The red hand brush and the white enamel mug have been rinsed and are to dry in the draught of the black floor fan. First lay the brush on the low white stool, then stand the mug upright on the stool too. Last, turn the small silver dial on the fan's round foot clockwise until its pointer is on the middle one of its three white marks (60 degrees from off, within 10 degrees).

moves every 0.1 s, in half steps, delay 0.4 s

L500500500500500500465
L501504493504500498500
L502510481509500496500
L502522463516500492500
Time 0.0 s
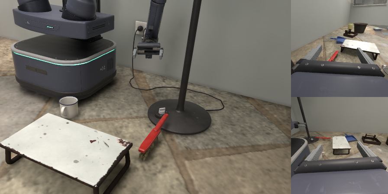C528 R327578505585507448450484415110e269507575 L510595527492507401401508508110e521515568

L505534446526500490500
L507540437531502487500
L507544432535502485500
L507546432535500485500
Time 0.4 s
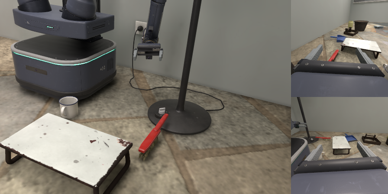C528 R327578505585507448450485415110e269507575 L510597524493512401401510509098e521514566

L509546431534500483500
L508546434534500483500
L509546436537500484500
L510546437535500485500
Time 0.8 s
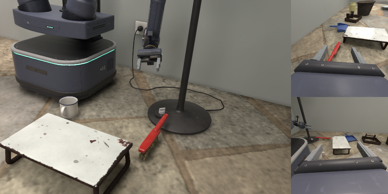C528 R327578505585507448450485415110e269507575 L512606510494535407402517513075e520509554

L510548437534500483500
L509548440535500485500
L511548439535500485500
L512550443534500483500
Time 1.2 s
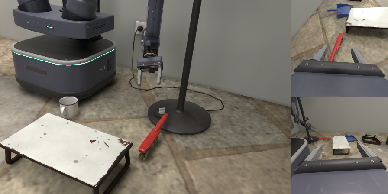C528 R327578505585507448450485415110e269507575 L514616495499559419405524519075e516504539

L511554446535500485500
L511554450535500485500
L514556451534500483500
L513554458532500484500
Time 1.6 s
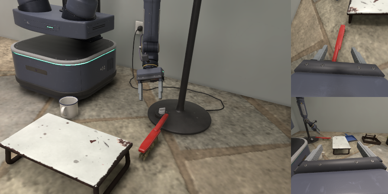C528 R327578505585507448450485415110e269507575 L516628481507577437408530526075e509504524

L510554466529500486500
L508542480522500490500
L506532488516500492500
L505516496
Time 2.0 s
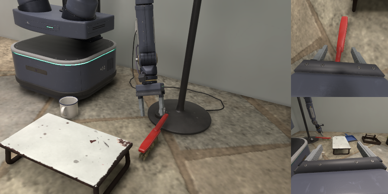C528 R327578505585507448450485415110e269507575 L519640470516589458412532535075e498510508

hold
L503500501502500499500
hold
hold
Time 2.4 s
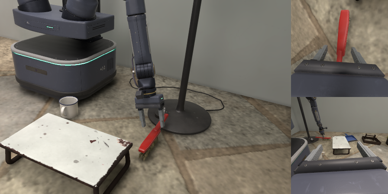C528 R327578505585507448450485415110e269507575 L520649466522593472414532539075e490519499

hold
hold
hold
L501496502
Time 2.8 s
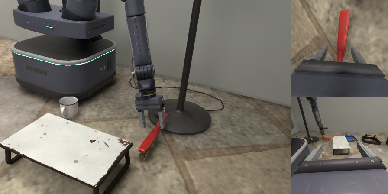C528 R327578505585507448450485415110e269507575 L520649466523594473414532540075e489520498

hold
L501498502
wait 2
L502508499
L503522496
L504538494
L506546490
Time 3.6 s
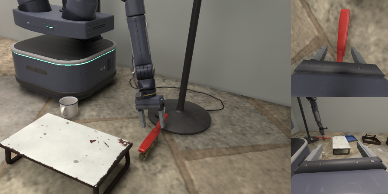C528 R327578505585507448450485415110e269507575 L520649466523594473414532540075e489520498

L507544492
L506536495
L503524496
L501514497499500498460
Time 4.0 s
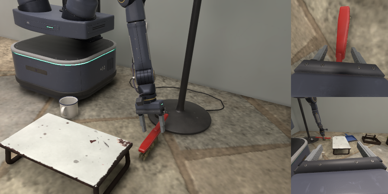C528 R327578505585507448450485415110e269507575 L521656465523594473414532540075e490525499

L501506497499500498460
L501504497498500501460
L500502500498500501460
L501500502500500500500
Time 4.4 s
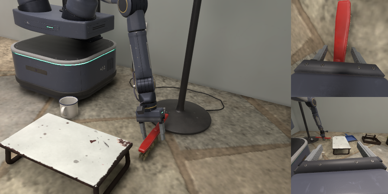C528 R327578505585507448450485415110e269507575 L522663464523594473414532540075e491534501

hold
hold
hold
hold
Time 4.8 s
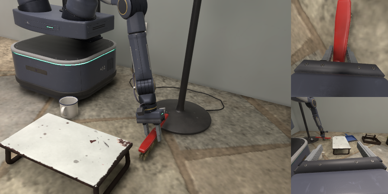C528 R327578505585507448450485415110e269507575 L522664464523593472414533540039e491536501

hold
L500484500
L500468500500502500500
L499444498500506500500
L499424498500510500500
L499406498500516500500
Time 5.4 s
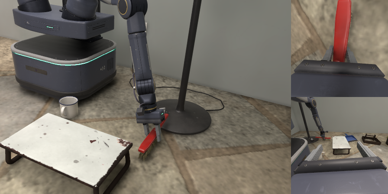C528 R327578505585507448450485415110e269507575 L522664464523593473414532540038e491536501

L496394497500524500500
L490392494498526501500
L478400486498526501500
L453420472500528500500
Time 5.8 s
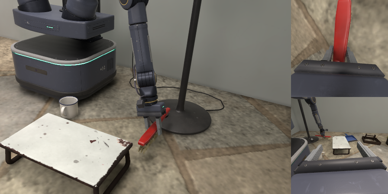C528 R327578505585507448450485415110e269507575 L522654464522594472416533543038e492525501

L431438458500528500500
L415458448501528502500e468468480
L409472446501526502500e464484471
L408482447498526501500e462494467
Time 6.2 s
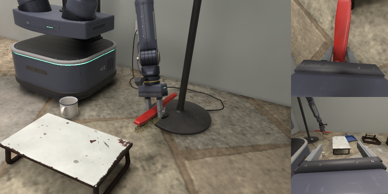C528 R327578505585507448450485415110e269507575 L520632462516593468425533558038e498505509

L410488448498524501500e463498469
L405494446498526501500e465508468
L408496447500524500500
L407498445500526500500
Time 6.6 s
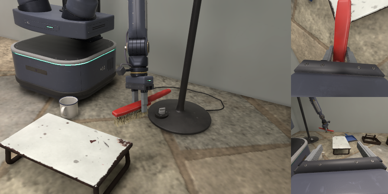C528 R327578505585507448450485415110e269507575 L503622452509594466439532573038e492497506

L404502444498526501500
L410510448498526501500
L413514449498526501500
L421522456498524501500
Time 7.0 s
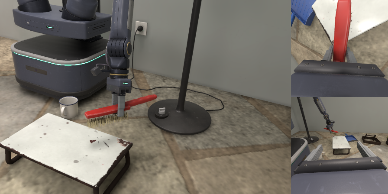C528 R327578505585507448450485415110e269507575 L483621440503594465454532583038e484498499

L433526463500520500500
L455522475500514500500
L472516484498510501500
L490506494
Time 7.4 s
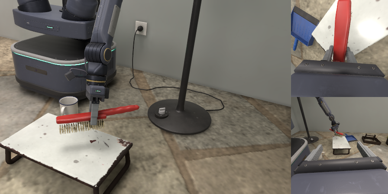C528 R327578505585507448450485415110e269507575 L462624428495593465471532590038e479506493

hold
L500496500
hold
L500500500
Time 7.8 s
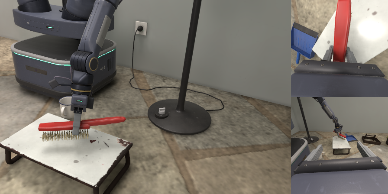C528 R327578505585507448450485415110e269507575 L452629422491593466482532593038e476515490

L500508500
L500520500
L501524502
L501524502
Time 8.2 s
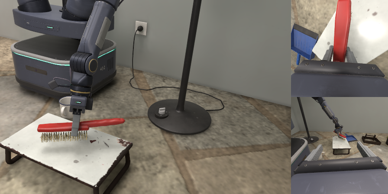C528 R327578505585507448450485415110e269507575 L451630422491593465482533593038e476515490

L498518501
L500512500500500500536
hold
hold
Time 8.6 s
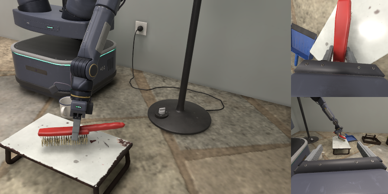C528 R327578505585507448450485415110e269507575 L452635422491593465482533593038e475519489

hold
hold
hold
hold
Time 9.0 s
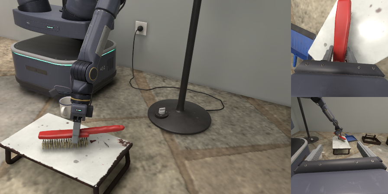C528 R327578505585507448450485415110e269507575 L451637422491593465482533593040e475522489

hold
hold
hold
hold
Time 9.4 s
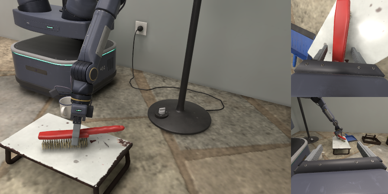C528 R327578505585507448450485415110e269507575 L451637422491593465482533593074e475522489

hold
L498496501
Le493500495
L499498498
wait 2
L501482506
L503462510
L505432515502496499500
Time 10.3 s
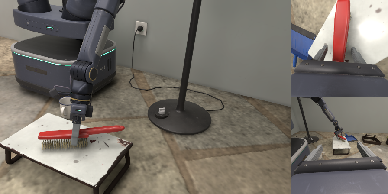C528 R327578505585507448450485415110e269507575 L451637422491593465482533593074e474522489

L503418525504492500535
L491430551507482501500e475406508
L479456577512472501500e444408498
L470480590513468500500
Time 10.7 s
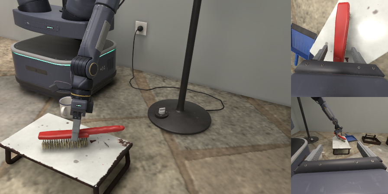C528 R327578505585507448450485415110e269507575 L452632423491593466482532593074e475518489

L467496601513466500500
R501498502 L463504602514466502500
L464506600514466502500
L463512602513468500500
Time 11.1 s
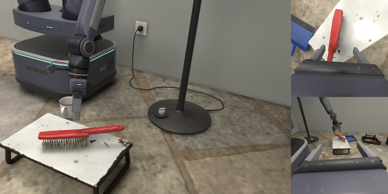C528 R327578505585507448450485415110e269507575 L449619436496595470467527591096e470498491

L463514602512468501500
L462514601512468501500
L464514600512470501500
L463518598513470500500
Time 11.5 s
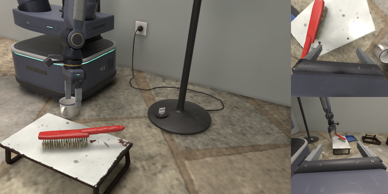C528 R327578505585507448450485415110e269507575 L441620458501598480445517582109e448487489

L462522601513468500500
L462528601513468500500
L464534595513468500500e427544509
L465542593514466502500e431560509
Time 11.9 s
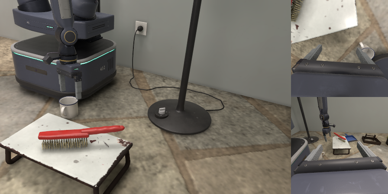C528 R327578505585507448450485415110e269507575 L433623479504599489427511568109e423487490

L469550584512468503500e440564505
L476556569512470501500e460572500
L483556548510474502500e479566494
L491546527507482501500e498554492
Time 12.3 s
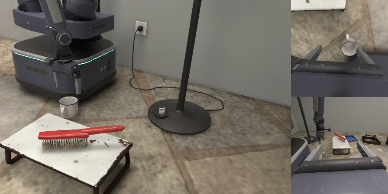C528 R327578505585507448450485415110e269507575 L425630501505600500412505548109e406494492

L495534513504490500500
L500516504503494501500
L500504500
hold
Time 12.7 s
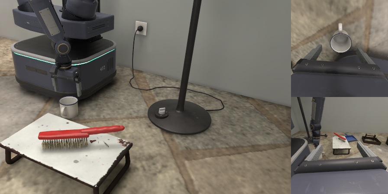C528 R327578505585507448450485415110e269507575 L421642514503600509404501528109e396509492

hold
L500512500
L501530502
L502552504
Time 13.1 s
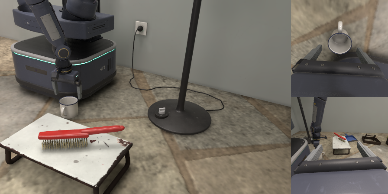C528 R327578505585507448450485415110e269507575 L420646515503599510403500525109e398514491

L501564502
L499562503
L499552503
L500534500
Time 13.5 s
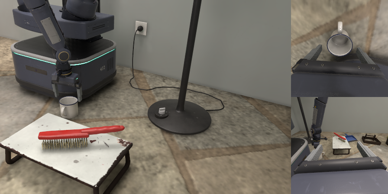C528 R327578505585507448450485415110e269507575 L420650515503599510403500525109e397517491

L500520500500500500466
L501510502
L500506500
hold
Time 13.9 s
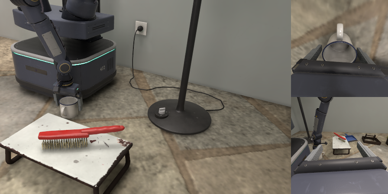C528 R327578505585507448450485415110e269507575 L420663515503599511403500525109e397531491

L500500500
hold
hold
hold
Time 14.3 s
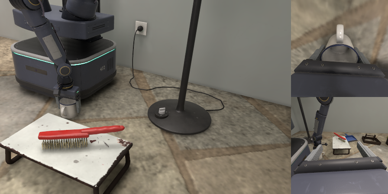C528 R327578505585507448450485415110e269507575 L420665515503599511403500525086e397534491

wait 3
L500502500
hold
hold
L501488497
L499472494
L500446487
L500422478
L500408464
L500404453
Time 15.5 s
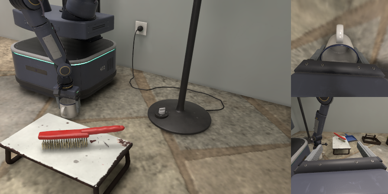C528 R327578505585507448450485415110e269507575 L420664515503599511403500525085e397533491

L500408440500500500500
L501418428
L500434413
L501450402e622462494
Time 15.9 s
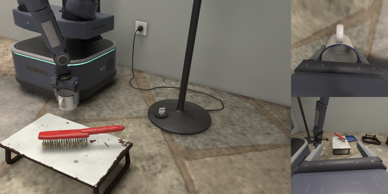C528 R327578505585507448450485415110e269507575 L420649510503599510403500525085e401516489

L503466396
L501478393
L501490388
L500498391
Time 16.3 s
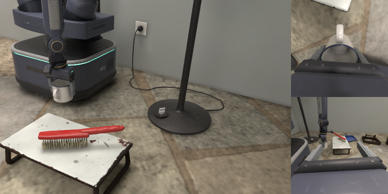C528 R327578505585507448450485415110e269507575 L420632495503599510403500525085e426495486

L498510401
L499518416
L501520442
L500518464
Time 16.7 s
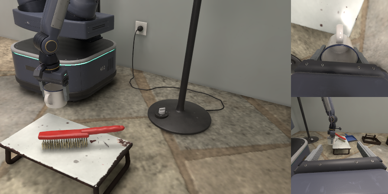C528 R327578505585507448450485415110e269507575 L420626471503599511403500525085e443496485

L499510485
hold
hold
hold
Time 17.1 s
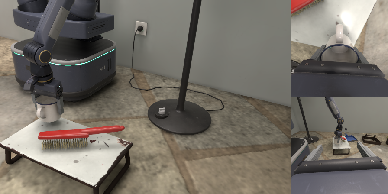C528 R327578505585507448450485415110e269507575 L420630453503599511403500525085e446507482

L500510500
L500522500
L500528500
L500524500
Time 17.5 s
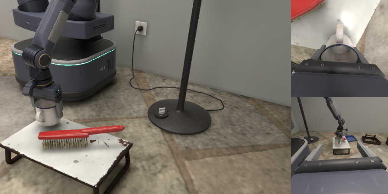C528 R327578505585507448450485415110e269507575 L420631451503599511403500525085e446509482

L501518502
L500512500498500501524
hold
L501506502500500500500
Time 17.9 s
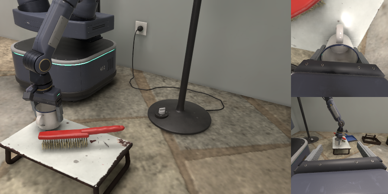C528 R327578505585507448450485415110e269507575 L420636451503599511403500525085e446513481

hold
L501502502
hold
hold
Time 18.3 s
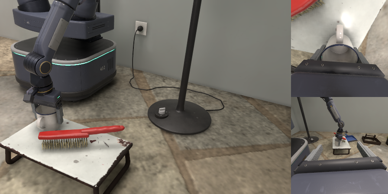C528 R327578505585507448450485415110e269507575 L420638451503599510403500525087e445515481

L500498500
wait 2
L500478500e494482501
L499454498
L499424494500498500500
L502408495499492498500
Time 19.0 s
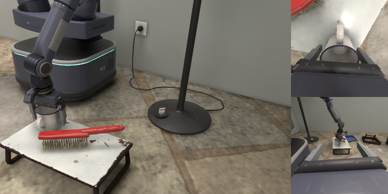C528 R327578505585507448450485415110e269507575 L420639451503599510403500525109e445516481

L516414506496482495500
L536432520493470495460
L561460535492464493460
L575486544492464493460
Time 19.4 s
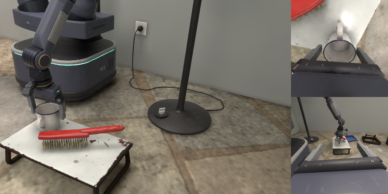C528 R327578505585507448450485415110e269507575 L420629450503599510403500524109e446508482

L580500550492464493500
L583504553491464491460e501470515
L586508554491462491471e494476512
L581510552490464494500
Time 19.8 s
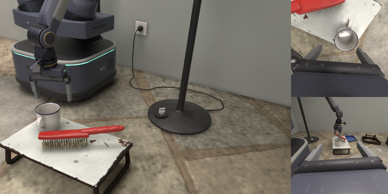C528 R327578505585507448450485415110e269507575 L428615454505600506400505504109e449491488

L583512553492464493500
L586512554491464491500
L587514556491464491500
L588516557492464493500
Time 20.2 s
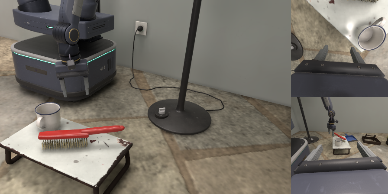C528 R327578505585507448450485415110e269507575 L446616465510599501403510476069e450484491

L590518557492464493500
L591520560491464491500
L588520557491464491500
L587520556491464491500
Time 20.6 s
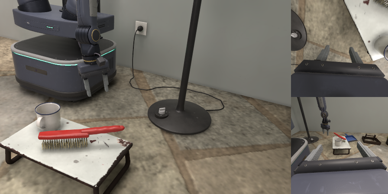C528 R327578505585507448450485415110e269507575 L465619477516599498415512450062e450484491

L586522554492464493500e524546486
L584524555492464493500e533550491
L583526553491462491500
L580526550489464492500
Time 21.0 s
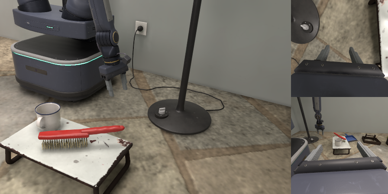C528 R327578505585507448450485415110e269507575 L484623490522598497432513427062e452490489

L583530551489464492500
L581534552491462491500e549558505
L575540546492464493500e543560506
L574546542492464493500e552562515
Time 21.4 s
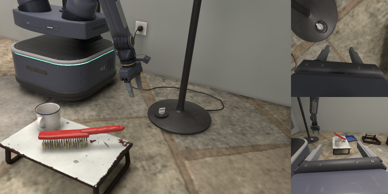C528 R327578505585507448450485415110e269507575 L503629501528596498456511411062e460501487

L561550535492466493500e537562511
L545548525492470493500e521562506
L529538515493478495500e509552505
L515526508496486497500e504534503
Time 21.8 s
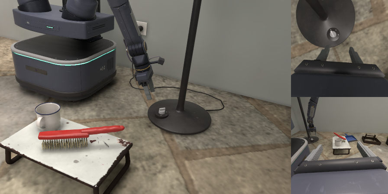C528 R327578505585507448450485415110e269507575 L520637512534594500482506402062e471513488

L507512501499494498500
hold
hold
hold
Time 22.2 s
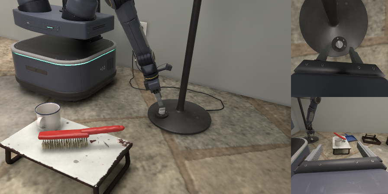C528 R327578505585507448450485415110e269507575 L531647518538592502505501400062e478525491

L503514501
L505530502
L507544501e500544504
L509546500e493552503
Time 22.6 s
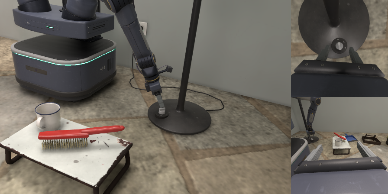C528 R327578505585507448450485415110e269507575 L532649518539592503508500400062e478527491

L509536500
L504522500500500500461
L502512499
L502506499
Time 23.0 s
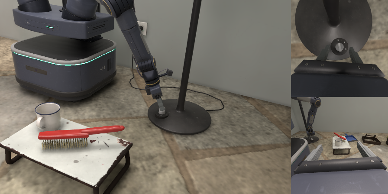C528 R327578505585507448450485415110e269507575 L533655518539592503508500400062e478533492

hold
hold
hold
hold
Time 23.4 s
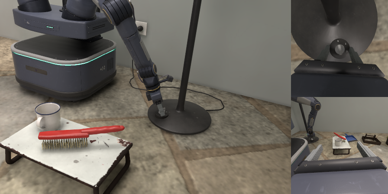C528 R327578505585507448450485415110e269507575 L534661518539592504508501400055e478540493

hold
L500498500497506499490
L500498500497512499500
L500498500500520500500
L500498500500530500500
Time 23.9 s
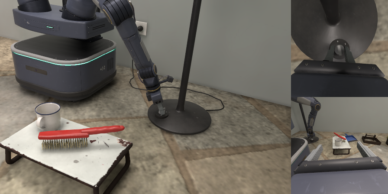C528 R327578505585507448450485415110e269507575 L534661518539592504508501400031e479540493

L500498500500536500500
L500498500500536500500
L500498500500536500500
L500500500500538500500
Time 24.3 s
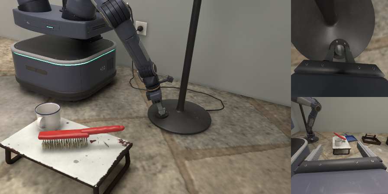C528 R327578505585507448450485415110e269507575 L534661518539592498495500400031e476542492

L500500500500538500500
L500500500500538500500e490530507
L500500500500538500500
L500500500500538500500
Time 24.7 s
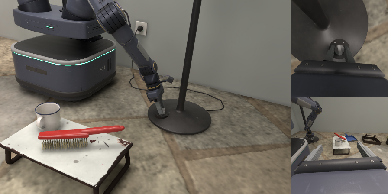C528 R327578505585507448450485415110e269507575 L534661518537592488468500405031e473547492

L500500500500538500500
L501500502500536500500
L501500502500534500500e501524511
L501500502500528500500
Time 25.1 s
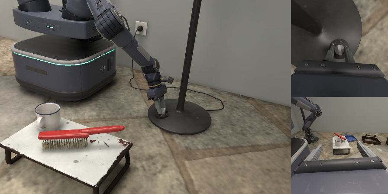C528 R327578505585507448450485415110e269507575 L534661517532592477442500418031e471553493

L501500502500520500500
L501500502500514500500
hold
hold
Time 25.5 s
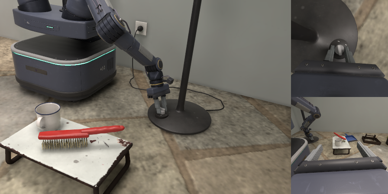C528 R327578505585507448450485415110e269507575 L534661517525592470423500437030e472558496

hold
hold
hold
hold
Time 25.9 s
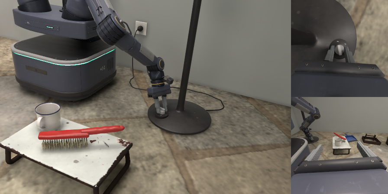C528 R327578505585507448450485415110e269507575 L534661517522592468417500444030e473560497

L501500502500500500521
hold
hold
L501500502500498500500
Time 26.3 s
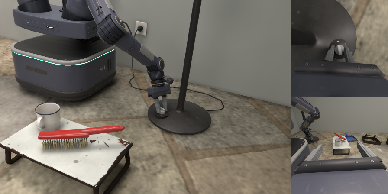C528 R327578505585507448450485415110e269507575 L534661517522592468417500444030e473560497

hold
hold
L500494500
L497482504
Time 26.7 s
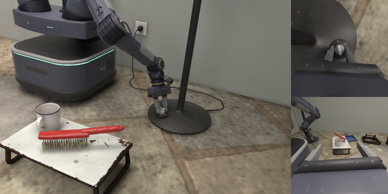C528 R327578505585507448450485415110e269507575 L534661518522592468417500444040e473560497

L495464507
L489440514500498500500e490468480
L481420520500494500540e485456474
L463418529500488500540e480452472
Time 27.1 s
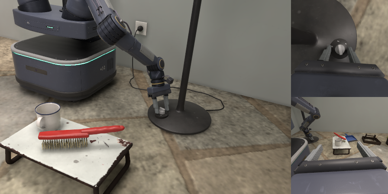C528 R327578505585507448450485415110e269507575 L534660518522592468418500443051e473560497

L449428536498484501540e475454472
L443446534499484503538e480466481
L450458529501488502500e480476485
L462472523500492500500
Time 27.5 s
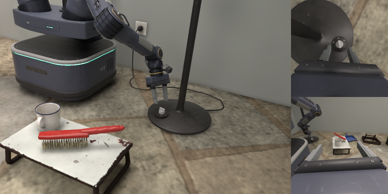C528 R327578505585507448450485415110e269507575 L530646521524592469419501441051e471553493

L476484514500494500500
L489494505
hold
hold
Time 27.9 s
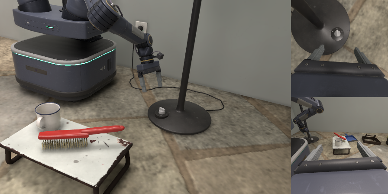C528 R327578505585507448450485415110e269507575 L519635528526592472426500433095e466545488

hold
hold
hold
hold
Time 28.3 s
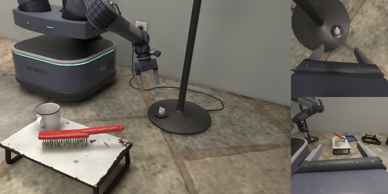C528 R327578505585507448450485415110e269507575 L517634529527592472427500431095e465543487

hold
hold
hold
hold
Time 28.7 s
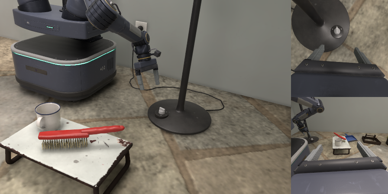C528 R327578505585507448450485415110e269507575 L517634529527592472427500431095e465543487

hold
hold
hold
hold
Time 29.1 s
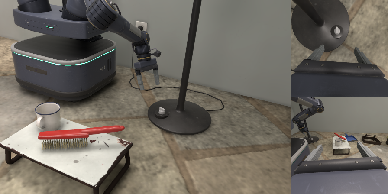C528 R327578505585507448450485415110e269507575 L517634529527592472427500431095e465543487

hold
hold
hold
hold
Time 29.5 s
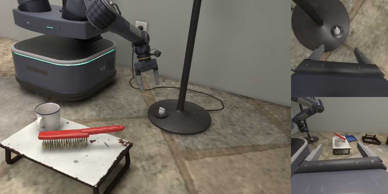C528 R327578505585507448450485415110e269507575 L517634529527592472427500431095e465543487

hold
hold
hold
hold
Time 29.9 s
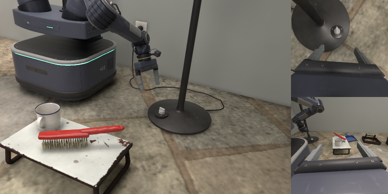C528 R327578505585507448450485415110e269507575 L517634529527592472427500431095e465543487

hold
hold
hold
hold
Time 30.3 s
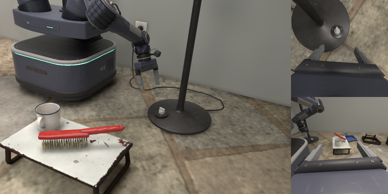C528 R327578505585507448450485415110e269507575 L517634529527592472427500431095e465543487

hold
hold
hold
hold
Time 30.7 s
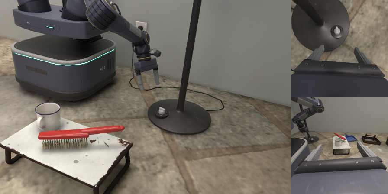C528 R327578505585507448450485415110e269507575 L517634529527592472427500431095e465543487

hold
hold
hold
hold
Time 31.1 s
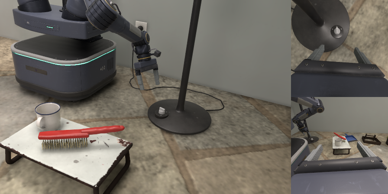C528 R327578505585507448450485415110e269507575 L517634529527592472427500431095e465543487

hold
hold
hold
hold
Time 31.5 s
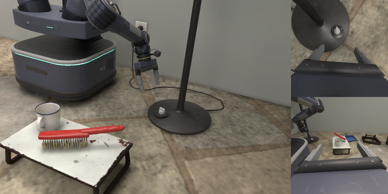C528 R327578505585507448450485415110e269507575 L517634529527592472427500431095e465543487

hold
hold
hold
hold
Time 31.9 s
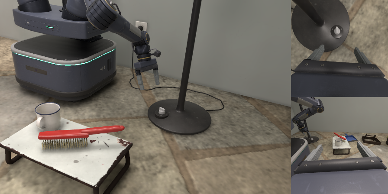C528 R327578505585507448450485415110e269507575 L517634529527592472427500431095e465543487

hold
hold
hold
hold
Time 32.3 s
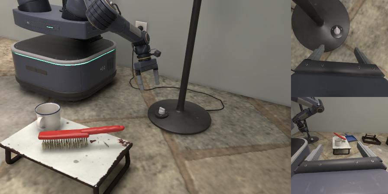C528 R327578505585507448450485415110e269507575 L517634529527592472427500431095e465543487

hold
hold
hold
hold
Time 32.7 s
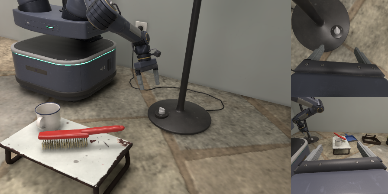C528 R327578505585507448450485415110e269507575 L517634529527592472427500431095e465543487

hold
hold
hold
hold
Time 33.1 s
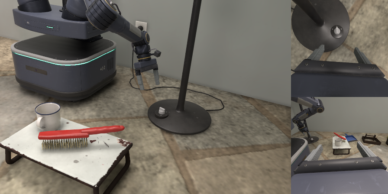C528 R327578505585507448450485415110e269507575 L517634529527592472427500431095e465543487

done
